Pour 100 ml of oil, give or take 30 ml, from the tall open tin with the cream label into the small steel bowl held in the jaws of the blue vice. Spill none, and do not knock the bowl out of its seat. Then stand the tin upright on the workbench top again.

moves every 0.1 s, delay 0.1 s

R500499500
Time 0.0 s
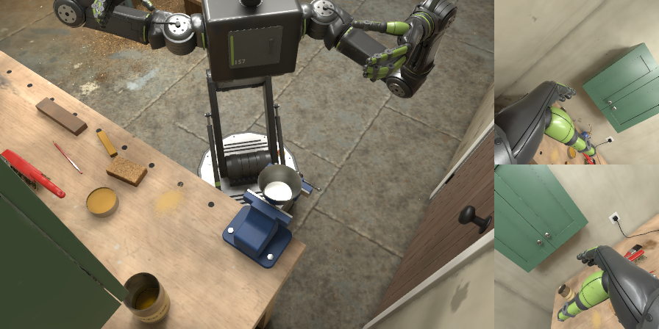C557 R430646453537521410408496461096t515488623i521606624m504606625r487607622l472604602e374680504 L561635410400498493493499600096t515512623i521394624m504394625r487393622l472396602e618708459

R500500497
R499500493501500501500
R498502484502501501500e500501501 L501499500
R496503474503501501500e500502503
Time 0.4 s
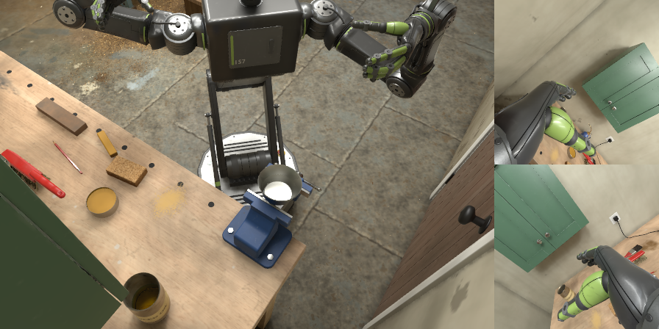C557 R429647450537522410408496461096t515488623i521606624m504606625r487607622l472604602e374680503 L561635410400498493493499600096t515512623i521394624m504394625r487393622l472396602e618708459

R493505465504501502500e501501501
R492507457505502503500e498499494
R491511452505501503500e499500483
R491513450506501502500e498500476
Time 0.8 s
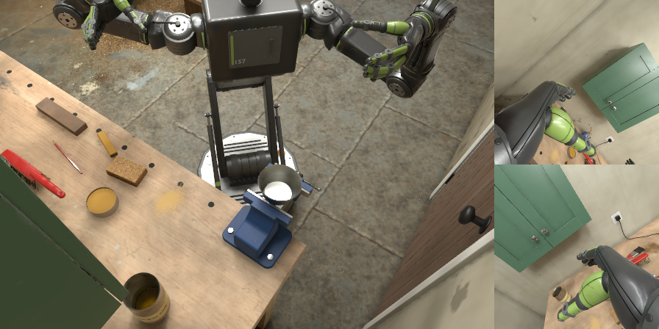C557 R426650434534530411407495463096t515488623i521606624m504606625r487607622l472604602e374681503 L561635410400498493493499600096t515512623i521394624m504394625r487393622l472396602e619708459

R491514451505501502500
R491515452505501502500
R491517452505500502500
R492518453504499502500
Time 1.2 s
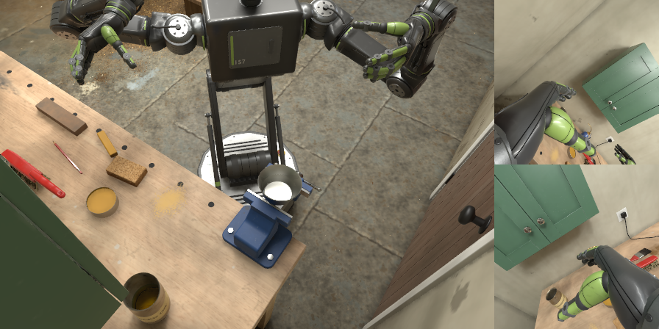C557 R422657412533539414407496463096t515488623i521606624m504606625r487607622l472604602e373682492 L561635409400498493493499600096t515512623i521394624m504394625r487393622l472396602e619708459

R493517459503499502500e501511475
R494515466503500502500e501513476
R494513471502500501500e503521471
R494515470503499500500e506533464
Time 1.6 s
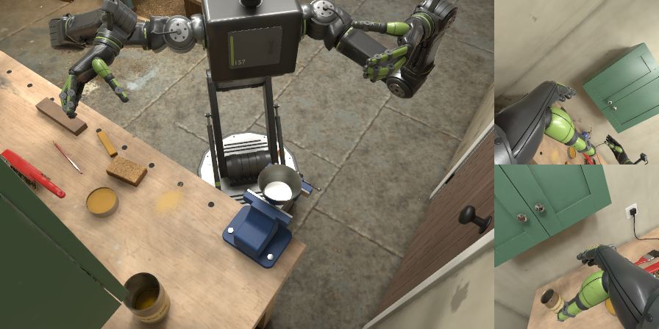C557 R419665394533544417408495461096t515488623i521606624m504606625r487607622l472604602e373686481 L561635409400498493493499600096t515512623i521394624m504394625r487393622l472396602e619708459

R494519463503498501500e507530465
R494524457504498502500e507523474
R494525457503497501500e508519480
R495526458503497501500
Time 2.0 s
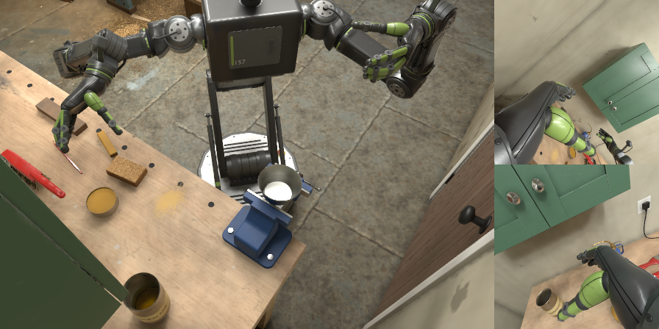C557 R416675377535549421410496457096t515488623i521606624m504606625r487607622l472604602e376698467 L561635409400498493493499600096t515512623i521394624m504394625r487393622l472396602e619708459

R495527459503497501500
R495528459502496501500
R496529460502495501500
R497530461502494501500
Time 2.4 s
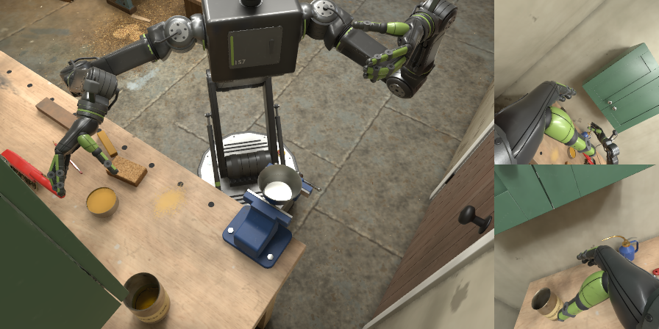C557 R413688358539554425413497452096t515488623i521606624m504606625r487607622l472604602e380707459 L561635409400498493493499600096t515512623i521394624m504394625r487393622l472396602e619708459

R499531462502493501500
R500533463502492500500
R502534464501492500500
R505535466501490500500
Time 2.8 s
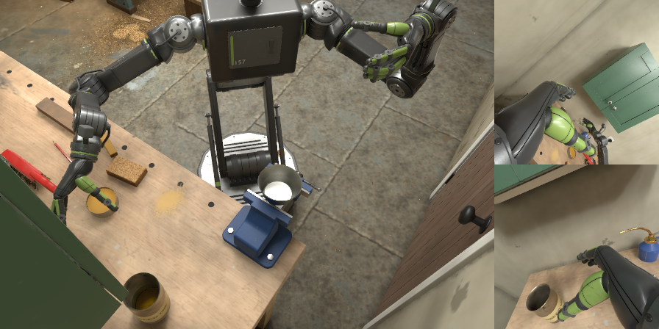C557 R413703341547557433419498441096t515488623i521606624m504606625r487607622l472604602e385713452 L561635409400498493493499600096t515512623i521394624m504394625r487393622l472396602e619708459

R509536469501488500500
R512534474500488499500
R513529481500489499500
R512520488500491499500
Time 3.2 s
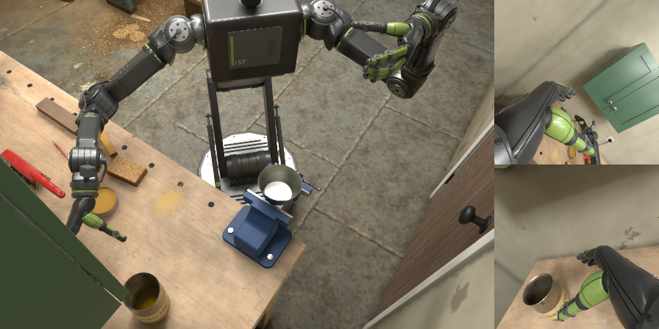C557 R418720328559558443431500428096t515488623i521606624m504606625r487607622l472604602e392719445 L561635409400498493493499600096t515512623i521394624m504394625r487393622l472396602e619708459

R509511494499493499500
R505505499
R502501501500499500500
hold
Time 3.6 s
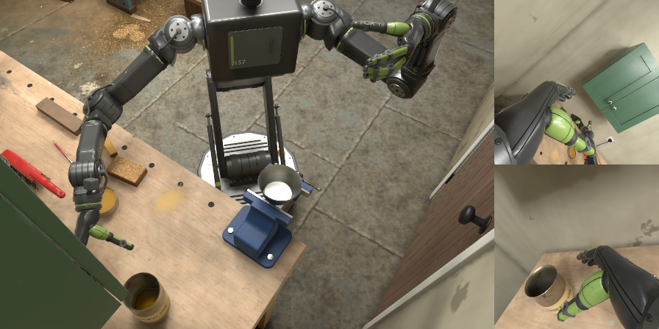C557 R421725326564557448437500422096t515488623i521606624m504606625r487607622l472604602e395721443 L561635409400498493493499600096t515512623i521394624m504394625r487393622l472396602e619708459

hold
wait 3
R500497502
hold
R501498502
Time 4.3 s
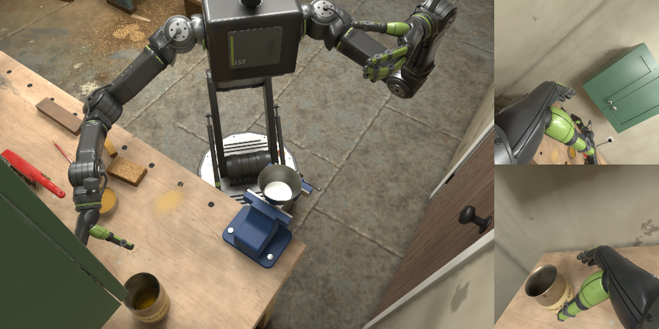C557 R421725326564557448437500422096t515488623i521606624m504606625r487607622l472604602e395721442 L561635409400498493493499600096t515512623i521394624m504394625r487393622l472396602e619708459

hold
hold
R503501499
R508504495
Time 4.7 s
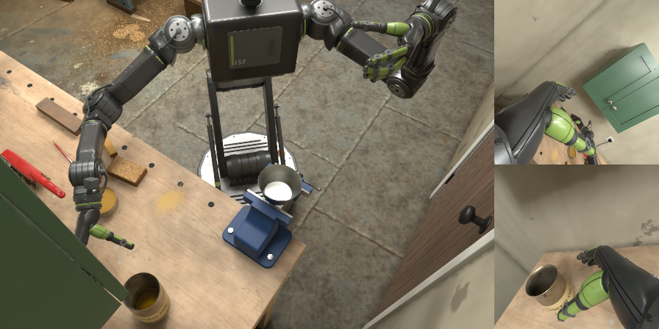C557 R422725326564557448437500422096t515488623i521606624m504606625r487607622l472604602e395721443 L561635409400498493493499600096t515512623i521394624m504394625r487393622l472396602e619708459

R515509490
R520514486
R523517483499500500500
R523517483
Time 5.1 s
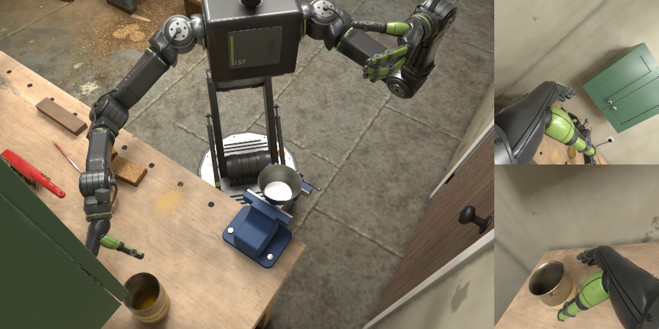C557 R428730320564557449437500422096t515488623i521606624m504606625r487607622l472604602e400723439 L561635409400498493493499600096t515512623i521394624m504394625r487393622l472396602e619708459

R520515486
R517512489
R513510491
R510508493
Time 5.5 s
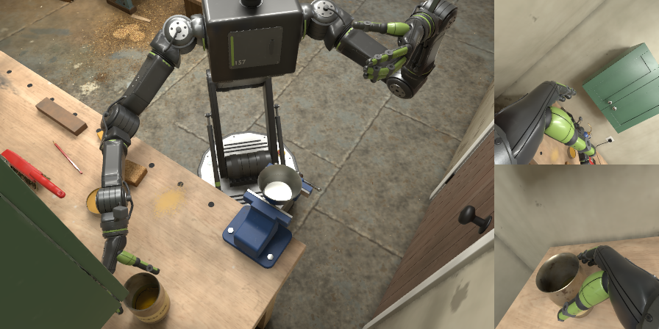C557 R437737314564557448437500422096t515488623i521606624m504606625r487607622l472604602e408726433 L561635409400498493493499600096t515512623i521394624m504394625r487393622l472396602e619708459

R508506495
R507504497t500505501i500495501m500495500r500495500l500497502
R504501498
Ri500493501m500495500r500495500l500497502
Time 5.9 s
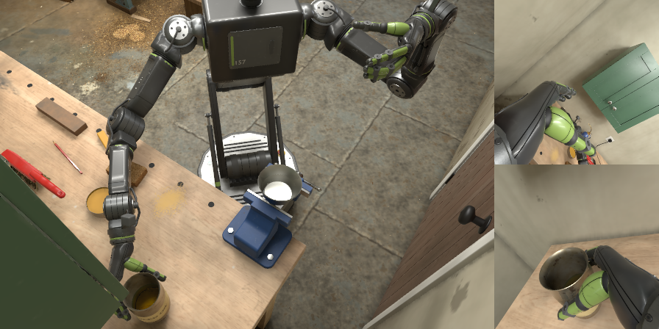C557 R440740311564557448437500422096t515490624i521602625m504604625r488604622l472603603e412726430 L561635409400498493493499600096t515512623i521394624m504394625r487393622l472396602e619708459

R500499501i500494500m500495500r500495500l500496502
Ri500495500m500495500r500495500
Ri500496500m500495500r500495500l500497501
Ri500501500m500495500r500495500
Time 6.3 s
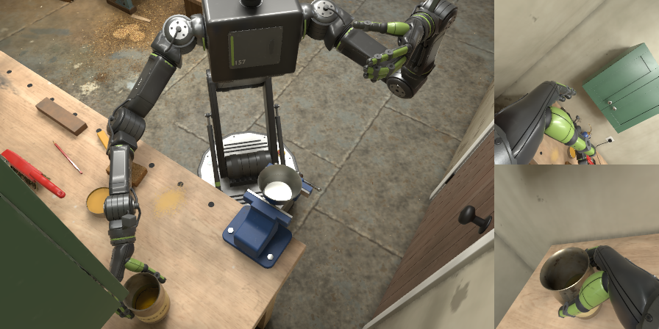C557 R440740311564557448437500422089t515492624i521596625m504597625r488597622l472598605e413726430 L561635409400498493493499600096t515512623i521394624m504394625r487393622l472396602e619708459

Rm500495500r500495500
Rt500508501i500496500m500499500r500495500l500495503
Rt500522503i500489501m500496500
Rt501534502i499483501m500492500
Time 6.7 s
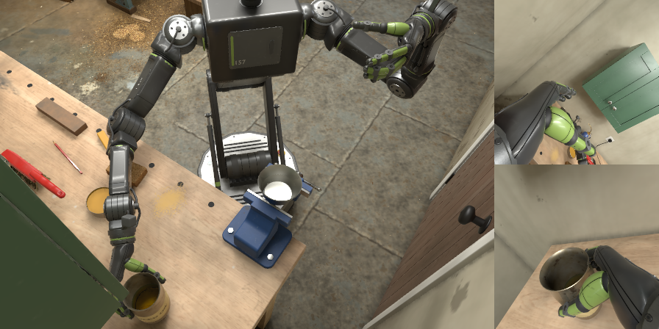C557 R440740311564557448437500422086t515494624i521595625m504596625r488592622l472595607e413726430 L561635409400498493493499600096t515512623i521394624m504394625r487393622l472396602e619708459

R500498501t501537501i499482501m500490500r500495500
R500495501t501536500i499480501m500488500r500494500l501499500
R500491501t500534500
R501484502
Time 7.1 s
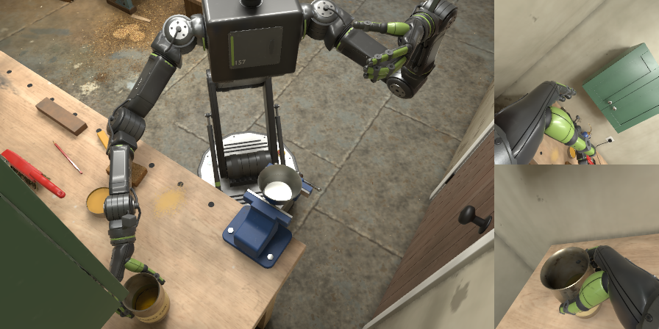C557 R440740311564557448437500422083t515497625i520595625m503596625r487592621l472591608e413726430 L561635409400498493493499600096t515512623i521394624m504394625r487393622l472396602e619708459

R502478503e501496497
R504469505500498500500e501493496
R508463508500495500500
R515458514499491500500
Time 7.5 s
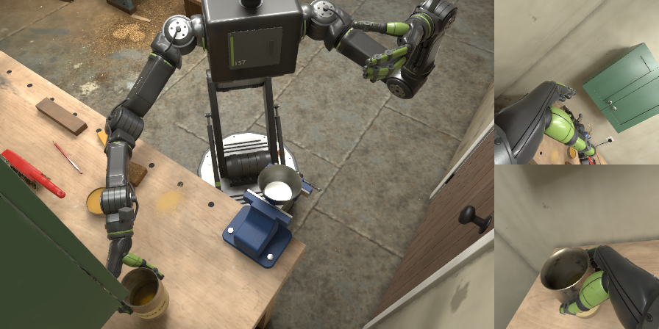C557 R442730312565557450439500421083t515497625i520595625m503596625r487592621l473591608e412724429 L561635409400498493493499600096t515512623i521394624m504394625r487393622l472396602e619708459

R522458520500488500500
R528462525500485501500
R532468528500483502500
R533475528501482503500
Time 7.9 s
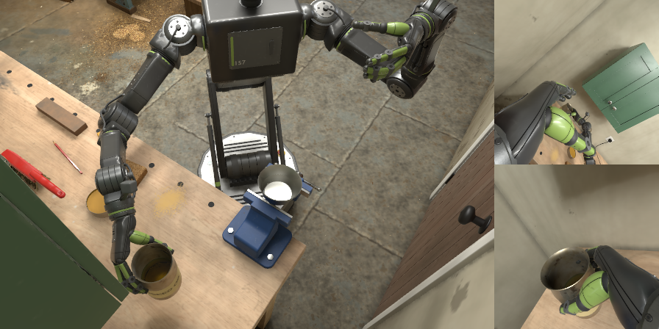C557 R450715320572557461453499412083t515497625i520595625m503596625r487592621l473591608e409719429 L561635409400498493493499600096t515512623i521394624m504394625r487393622l472396602e619708459

R534479528501482505500
R533483527500482506500
R532486527499483507500
R531489526499483508500
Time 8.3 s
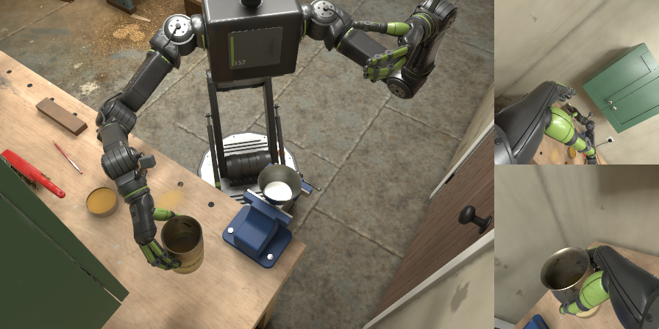C557 R467706334575564484481497402083t515497625i520595625m503596625r487592621l473591608e409715428 L561635409400498493493499600096t515512623i521394624m504394625r487393622l472396602e619708459

R530490525499483509500
R529491524498484510500
R529493524497485511500
R529494524496486511500e513495492
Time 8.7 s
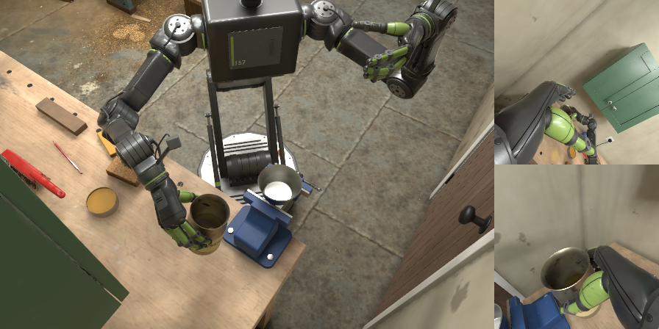C557 R480703345567574499506494400083t515497625i520595625m503596625r487592621l473591608e412712425 L561635409400498493493499600096t515512623i521394624m504394625r487393622l472396602e619708459

R527494523495486512500
R527495523494487512500
R527496523493489513500
R527496523492491514500
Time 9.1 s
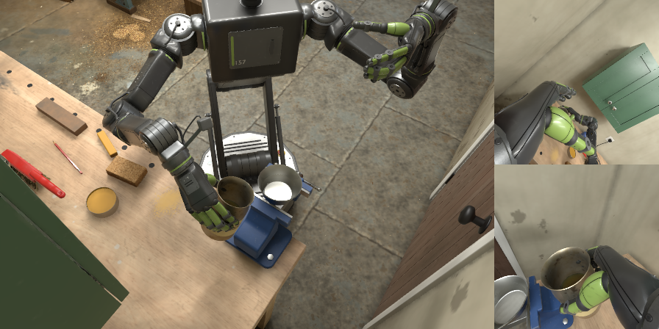C557 R492702355552586505528489405083t515497625i520595625m503596625r487592621l473591608e417709422 L561635409400498493493499600096t515512623i521394624m504394625r487393622l472396602e619708459

R525497522491493514500
R523498521490495514500
R519498518490498515500
R514498514491500513500
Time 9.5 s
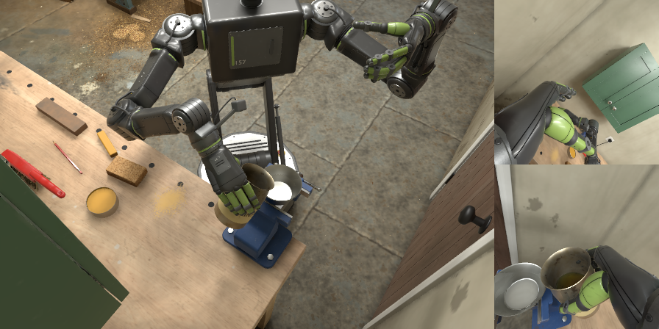C557 R502703364531595496540483410083t516497625i520595625m503596625r487592621l473591608e421705419 L561635409400498493493499600096t515512623i521394624m504394625r487393622l472396602e619708459

R509497509492500511500
R504497505494500508500
R501498503497500504500t498533499i500480500r501494500
R499498502499500502500
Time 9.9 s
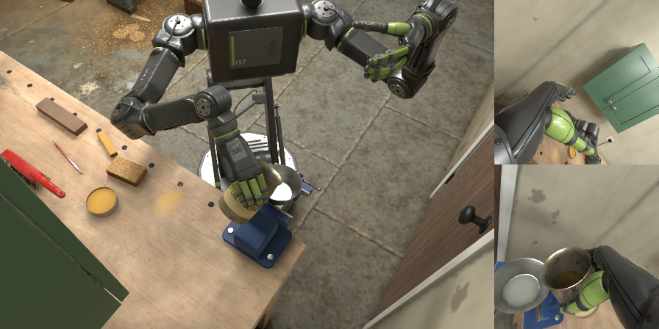C557 R506703366517598486542480412083t516497625i520595625m504596626r487592621l473591608e425701417 L562635409400498493493499600096t515512623i521394624m504394625r487393622l472396602e619708459

hold
hold
R499498501
hold
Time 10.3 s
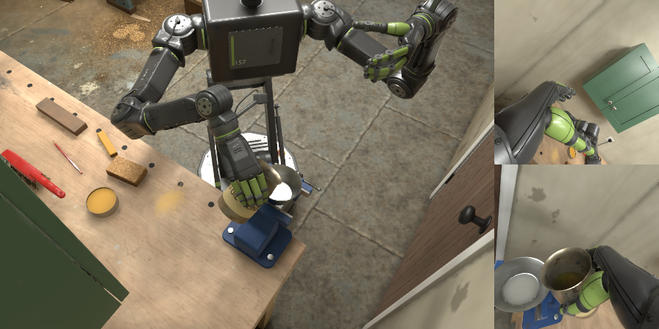C557 R506703366516598486543480412083t516496624i521593625m504595626r487591621l473591608e425700417 L561635409400498493493499600096t515512623i521394624m504394625r487393622l472396602e619708459

hold
R498498501
R498499501
hold
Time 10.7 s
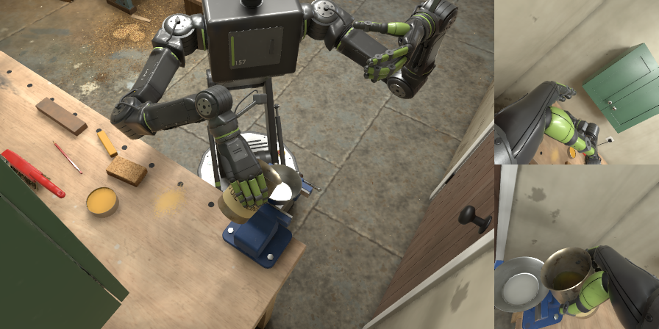C557 R505703366516598486542480412083t515496624i521593625m504595626r487591621l473591608e425700417 L561635409400498493493499600096t515512623i521394624m504394625r487393622l472396602e619708459

hold
hold
R499497501498500502500
R499498501497500503500
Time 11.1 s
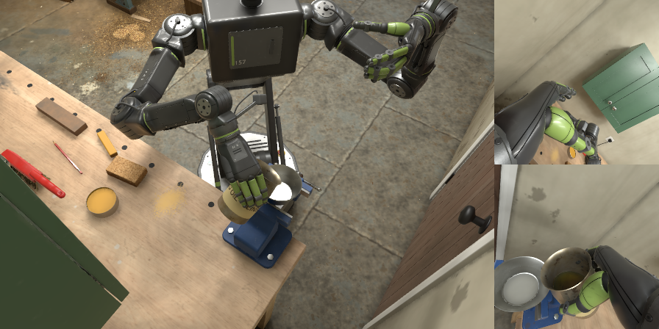C557 R505703366516598486543480412083t515496624i521593625m504595626r487591621l473591608e425701417 L561635409400498493493499600096t515512623i521394624m504394625r487393622l472396602e619708459

R501498503496500506500
R502499504494500508500
R504498504493500510500t497535500m501490499
R505498504492501512500
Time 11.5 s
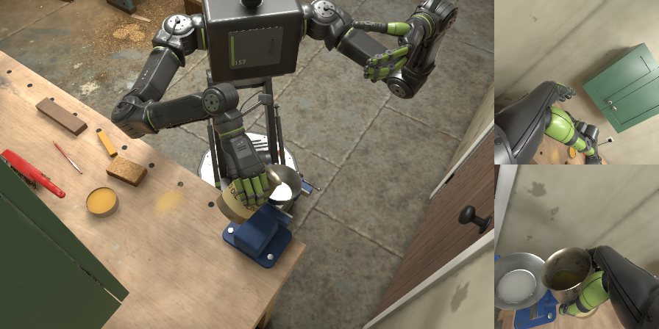C557 R506704366506597479544478413083t515496624i521593625m504595626r488591621l473591608e426699417 L561635409400498493493499600096t515512623i521394624m504394625r487393622l472396602e619708459

R505497504492501511500
R503497504493500510500e511497497
R502498504494500509500e509497497
R501499503495500507500
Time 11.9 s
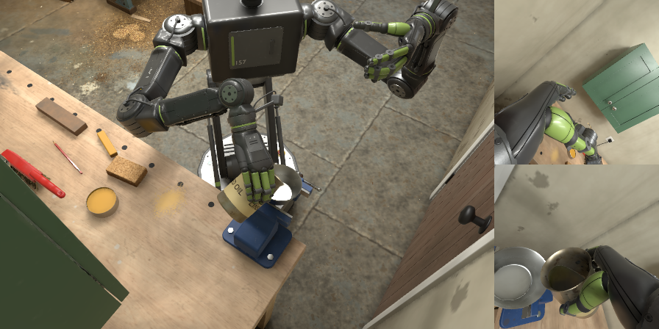C557 R507703367491594468548476415083t515496624i521593625m504595625r488591621l473591608e431696415 L562635409400498493493499600096t515512623i521394624m504394625r487393622l472396602e619708459

R501498503496500505500
R501497503496500505500
R501497503497500505500
R500497502497500504500
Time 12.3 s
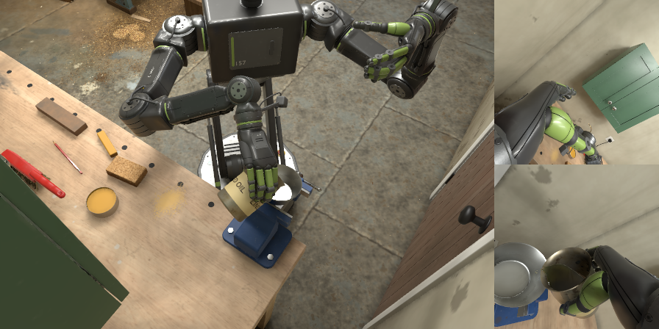C557 R508703368483591463550475417083t515496624i521593625m504595625r488591621l473591608e433694415 L561635409400498493493499600096t515512623i521394624m504394625r487393622l472396602e619708459

R500497502497500504500t499534500i500482501
R501498503497500504500e501491500
R501497503497500504500
R500497502497500504500e502491500
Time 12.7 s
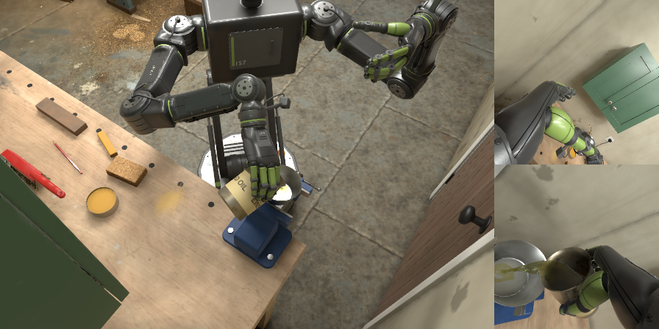C557 R508703368478588459551475418083t515496624i521593626m504595625r488591621l473591608e434692414 L561635409400498493493499600096t515512623i521394624m504394625r487393622l472396602e619708459

R501498502497500504500
R500498502498500503500
hold
hold
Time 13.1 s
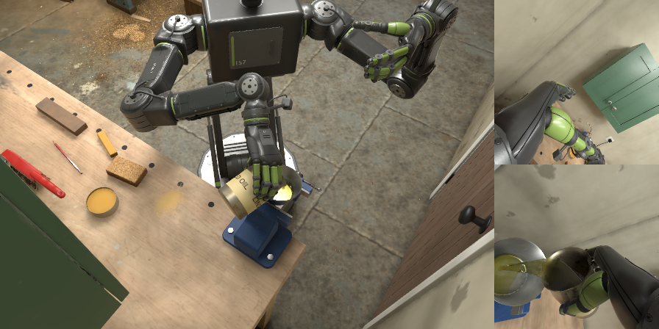C557 R509703368473586456552475419083t515496624i522593626m504595625r488591621l473591608e435689414 L562635409400498493493499600096t515512623i521394624m504394625r487393622l472396602e619708459

hold
hold
hold
Rt500534500
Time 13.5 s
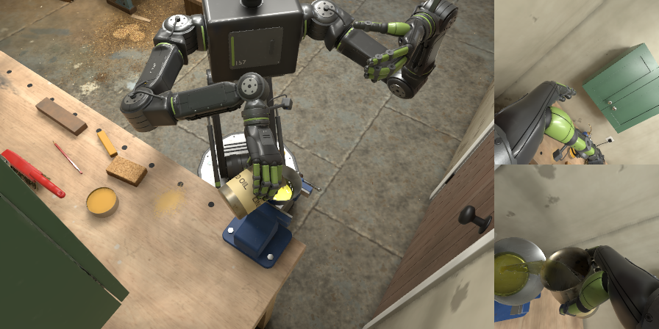C557 R509703368473586456552475419083t515496624i522593626m504595625r488591621l473591608e435689414 L561635409400498493493499600096t515512623i521394624m504394625r487393622l472396602e619708459

hold
hold
hold
hold
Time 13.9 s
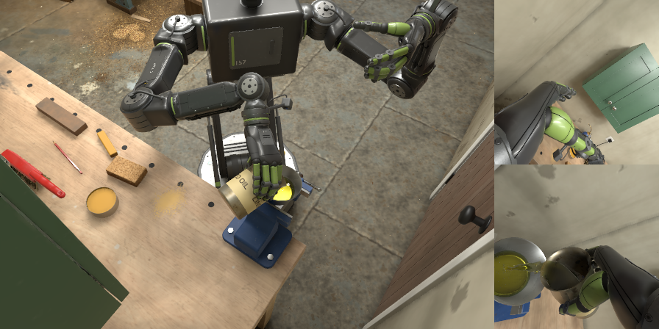C557 R509703368473586456552475419083t515496624i522593626m504595625r488591621l473591608e435689414 L562635409400498493493499600096t515512623i521394624m504394625r487393622l472396602e619708459

hold
hold
hold
hold
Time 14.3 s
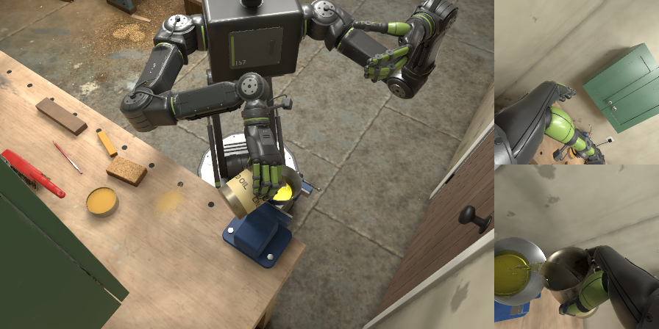C557 R509703368473586456552475419083t515496624i522593626m504595625r488591621l473591608e435689414 L562635409400498493493499600096t515512623i521394624m504394625r487393622l472396602e619708459

hold
hold
R499498501500500499500
R498498501501500497500
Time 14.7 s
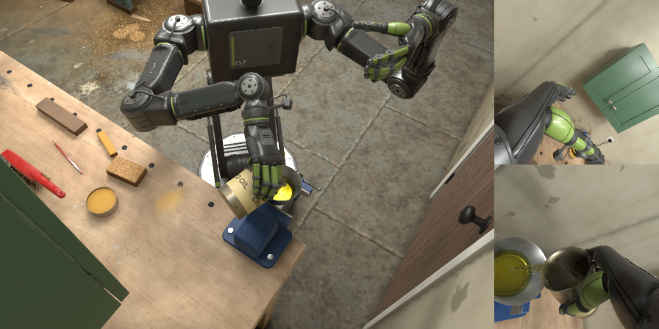C557 R509703368473586456552475419083t515496624i522593626m504595625r488591621l473591608e435689414 L561635409400498493493499600096t515512623i521394624m504394625r487393622l472396602e619708459

R497497500503500495500
R496497499506500492500
R495497498508500489500
R494496498509500487500
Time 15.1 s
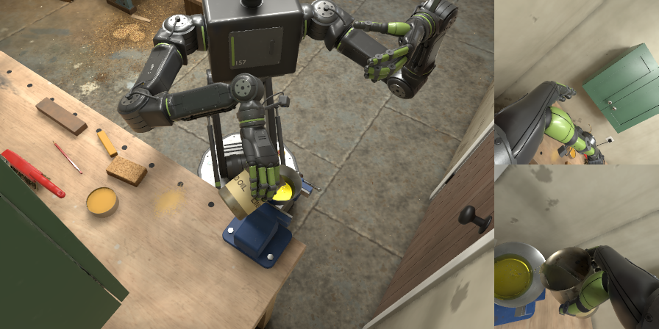C557 R508702368482591463550475417083t515496624i522593626m504595625r488591621l473591608e433690415 L562635409400498493493499600096t515512623i521394624m504394625r487393622l472396602e619708459

R494495498509500486500
R494494498509500487500
R496495499508500489500
R497494500506500491500
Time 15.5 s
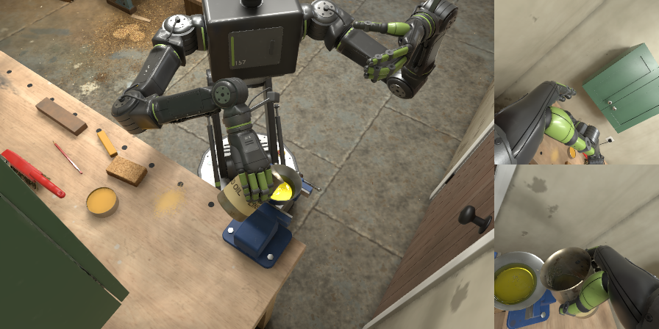C557 R507701367501597476545478413083t515496624i522593626m504595625r488591621l473591608e428693416 L561635409400498493493499600096t515512623i521394624m504394625r487393622l472396602e619708459

R498495501504500493500
R499497501502500496500
R499498501
hold
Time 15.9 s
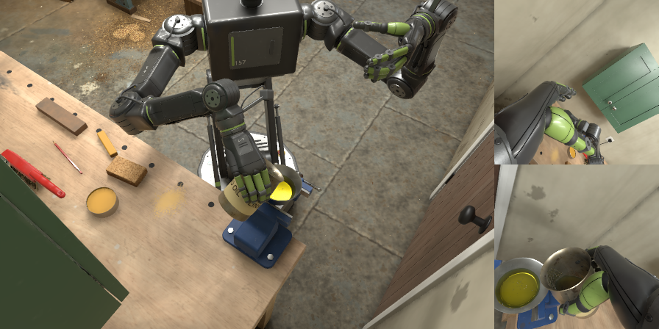C557 R507700367510598482543479412083t515496624i522593626m504595625r488591621l473591608e426695416 L561635409400498493493499600096t515512623i521394624m504394625r487393622l472396602e619708459

hold
hold
hold
hold
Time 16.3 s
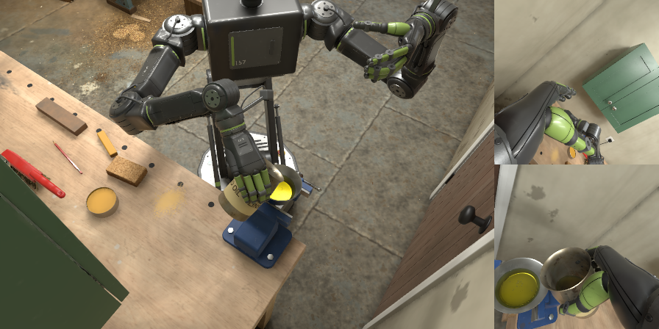C557 R507700367510598482543479412083t515496624i522593626m504595625r488591621l473591608e426695416 L561635409400498493493499600096t515512623i521394624m504394625r487393622l472396602e619708459

hold
R499498501500500500500
R499498501501500498500
R498498500502500497500
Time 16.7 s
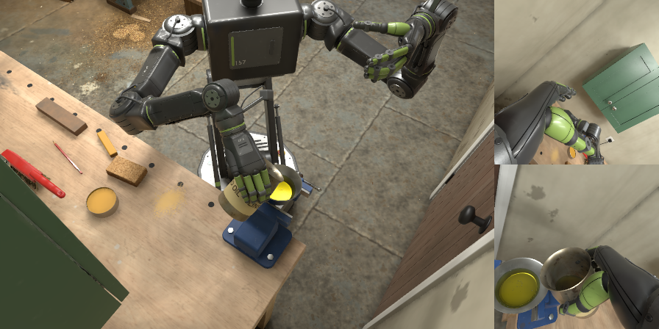C557 R507700367510598482543479412083t515496624i522593626m504595625r488591621l473591608e426695416 L561635409400498493493499600096t515512623i521394624m504394625r487393622l472396602e619708459

R495498498504500494500
R493498496506500491500
R487498492508500489500
R482498488509500487500t501534500i499481500m500490499r500494501
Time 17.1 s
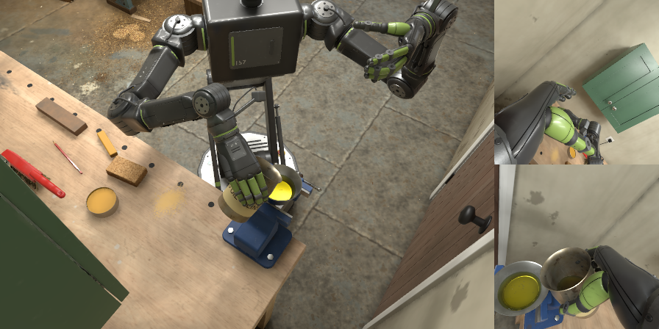C557 R505700365521597490541482411083t515496624i522593626m504595625r488591621l473591608e424697417 L561635409400498493493499600096t515512623i521394624m504394625r487393622l472396602e619708459

R478498484509502486500
R476498482509504486500
R474499481509507486500
R474499481508509487500r500496500
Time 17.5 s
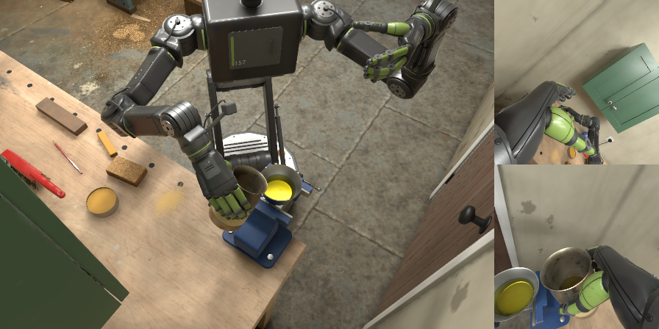C557 R496700358541591502533487407083t516496624i521593625m504594625r488590622l473591608e419701420 L561635409400498493493499600096t515512623i521394624m504394625r487393622l472396602e619708459

R473500480506511488500
R472501480505512488500
R471502480504513489500
R472502480504514489500t499534500
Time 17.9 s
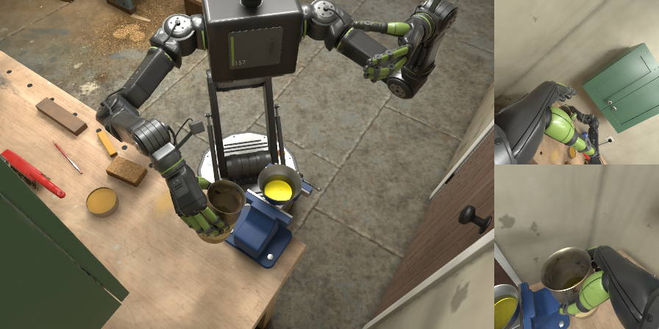C557 R485700349558581502515492401083t516496624i521593625m504594625r487590622l473591608e414704423 L561635409400498493493499600096t515512623i521394624m504394625r487393622l472396602e619708459

R472504480503514490500
R472505480502514491500
R471506479501515491500e496510504
R471507479501516491500
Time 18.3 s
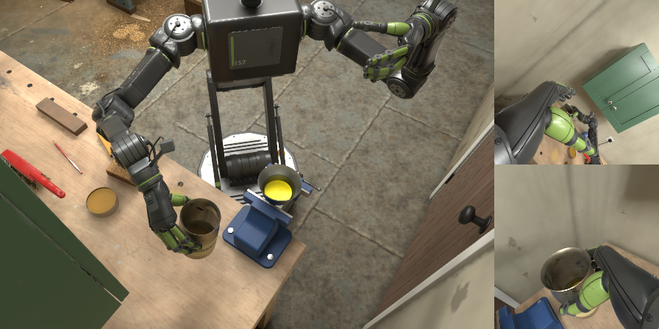C557 R473702338569571492492496400083t515496624i521593625m504595625r487591622l473591608e409707426 L561635409400498493493499600096t515512623i521394624m504394625r487393622l472396602e619708459

R469509478500517492500
R469511477499517493500
R468515476499517495500
R468519476499517496500
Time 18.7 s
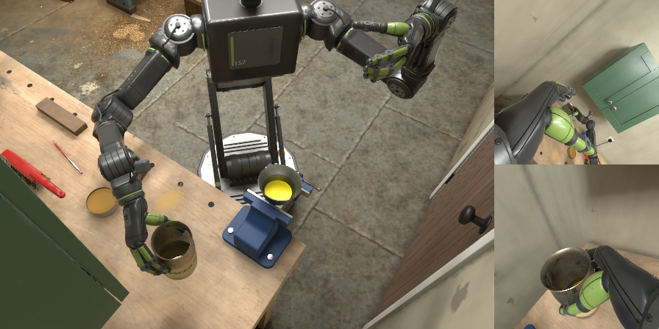C557 R459708327573563473467498406083t515496624i521593625m504595625r487591622l473591608e407712428 L561635409400498493493499600096t515512623i521394624m504394625r487393622l472396602e619708459

R469524477499516497500
R472529478500515499500
R476534481500514500500
R481537485499512500500
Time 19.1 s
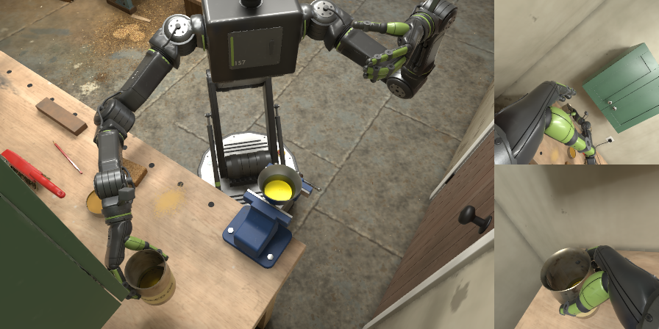C557 R447718317568560458448500415083t515496624i521593625m504595625r487591622l473591608e408715429 L561635409400498493493499600096t515512623i521394624m504394625r487393622l472396602e619708459

R488536491499508500500
R494531496500504500500
R497523499500502501500
R499516500
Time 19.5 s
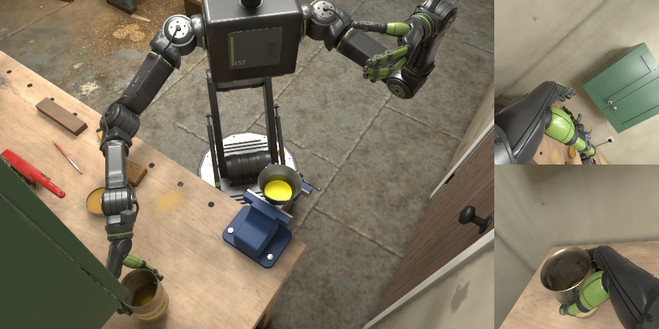C557 R440735311562560450438499422083t515496624i521593625m504595625r487591622l473591608e410720429 L561635409400498493493499600096t515512623i521394624m504394625r487393622l472396602e619708459

R500510501
R500506501
hold
R501501502
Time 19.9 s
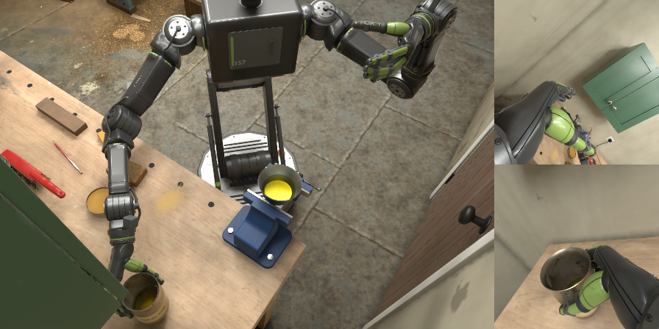C557 R440740311562560449437499422083t515496624i521593625m504595625r487591622l473591608e411722429 L561635409400498493493499600096t515512623i521394624m504394625r487393622l472396602e619708459

hold
hold
R500501501t500517502i499491501m500495500r500497500
Rt499500500i500499500m500500501r500500501
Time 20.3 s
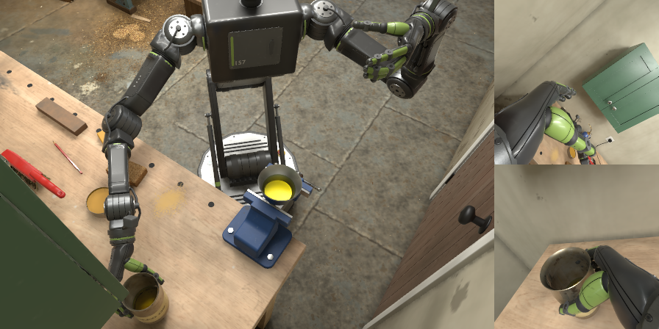C557 R440740311561560449437499422083t516496624i521593625m504595625r487591622l473591608e411723429 L561635409400498493493499600096t515512623i521394624m504394625r487393622l472396602e619708459

R500500500t499498500i500502500m500502500r500502500l500502499
Rt499496500i500504500m500504500r500505500l500504499
R500500501500500499500t499494499i500508500m500511500r500512500l500511495
R499499502t500495499i500508500m500510500r500510500l500512494
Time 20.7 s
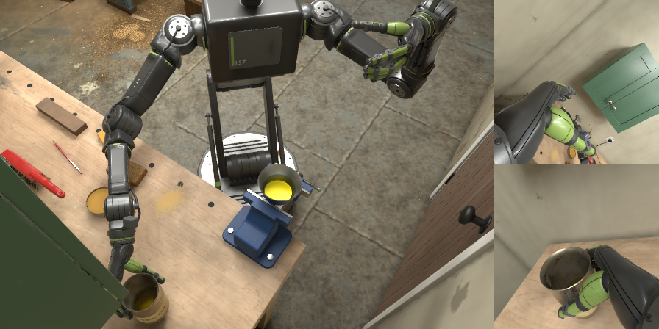C557 R440740311562560449437499422093t515490624i521598625m504598625r487595622l473595607e411722429 L561635409400498493493499600096t515512623i521394624m504394625r487393622l472396602e619708459

R497496503500500500500t500497499i500506499r500508499
R495493505t500499500r500505499l499505497
R491489509t500501500l499502499
R488487512
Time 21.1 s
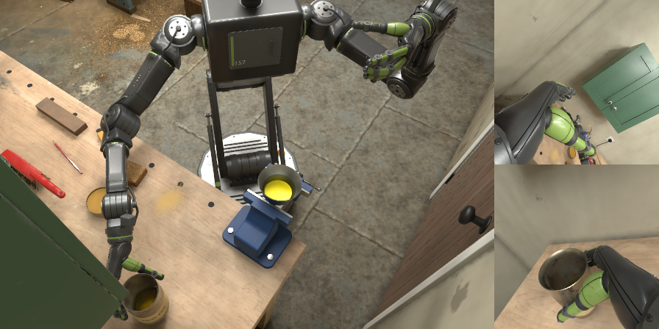C557 R438739312562560450437499422096t515486623i521605624m504607625r487606622l473603603e410722430 L561635409400498493493499600096t515512623i521394624m504394625r487393622l472396602e619708459

R485483514
R482478517
R478473520e480493514
R476469522e480491515
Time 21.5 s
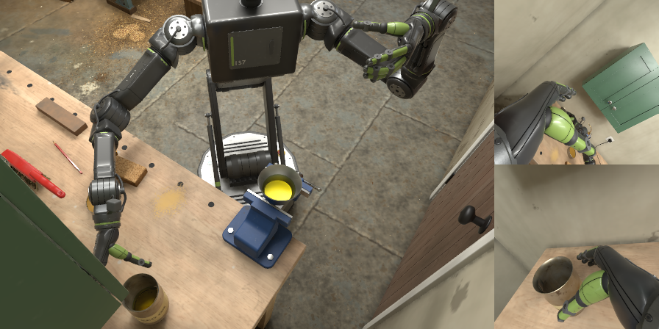C557 R431731318562560449437499422096t515487623i521605624m504607625r487607621l472605602e402720435 L561635409400498493493499600096t515512623i521394624m504394625r487393622l472396602e619708459

R477466521
R479464519
R484468516
R488474512
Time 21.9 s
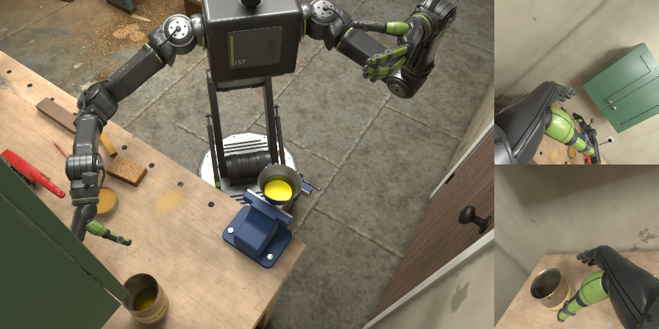C557 R420717327562560449437499422096t515487623i521605624m504607625r487607621l472605602e393715441 L561635409400498493493499600096t515512623i521394624m504394625r487393622l472396602e619708459

R493482507
R497488504
R499494503
hold
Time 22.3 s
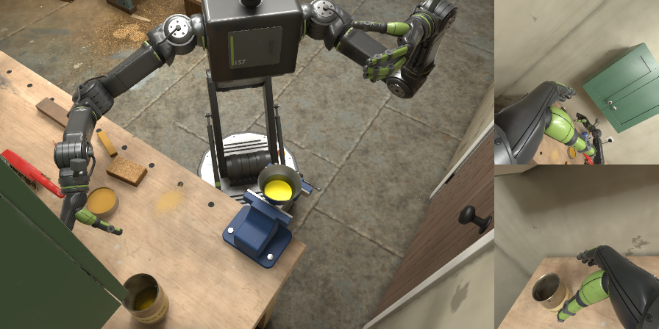C557 R418710329562560450437499422096t515487623i521605624m504607625r487607621l472605602e391712443 L561635409400498493493499600096t515512623i521394624m504394625r487393622l472396602e619708459

hold
hold
hold
hold
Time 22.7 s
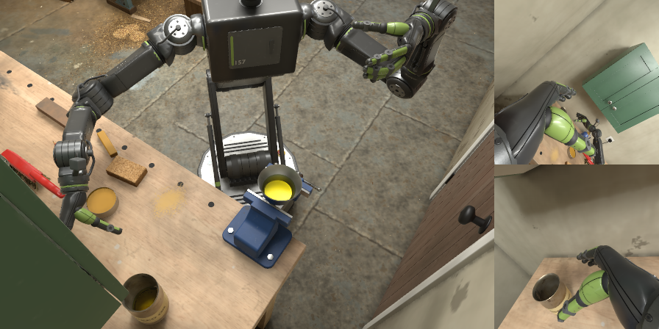C557 R418710329562560450437499422096t515487623i521605624m504607625r487607621l472605602e391711443 L561635409400498493493499600096t515512623i521394624m504394625r487393622l472396602e619708459

R501498501
hold
hold
hold
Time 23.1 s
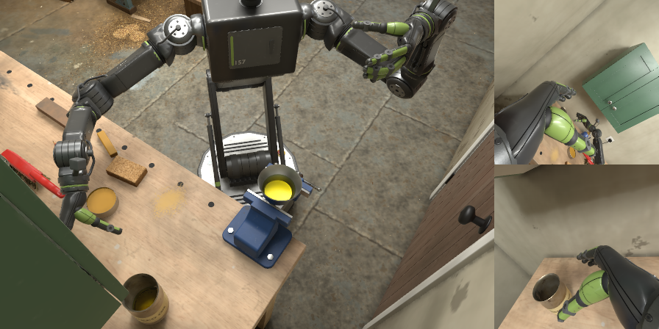C557 R418710329562560450437499422096t515487623i521605624m504607625r487607621l472605602e391711443 L561635409400498493493499600096t515512623i521394624m504394625r487393622l472396602e619708459

hold
hold
hold
hold
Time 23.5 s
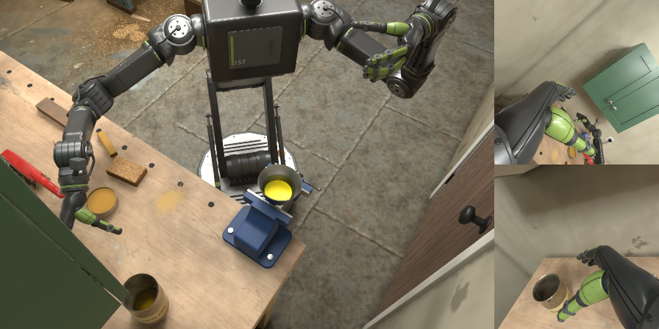C557 R418710329562560450437499422096t515487623i521605624m504607625r487607621l472605602e391711443 L561635409400498493493499600096t515512623i521394624m504394625r487393622l472396602e619708459

hold
hold
hold
hold
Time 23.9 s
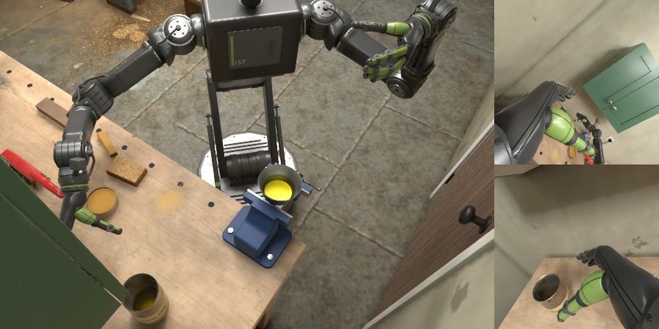C557 R418710329562560450437499422096t515487623i521605624m504607625r487607621l472605602e391711443 L561635409400498493493499600096t515512623i521394624m504394625r487393622l472396602e619708459

hold
hold
hold
hold
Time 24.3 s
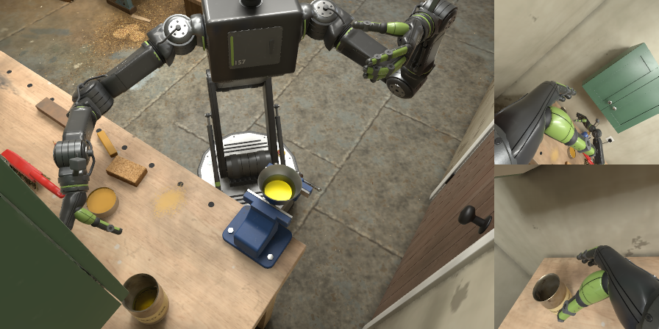C557 R418710329562560450437499422096t515487623i521605624m504607625r487607621l472605602e391711443 L561635409400498493493499600096t515512623i521394624m504394625r487393622l472396602e619708459

done
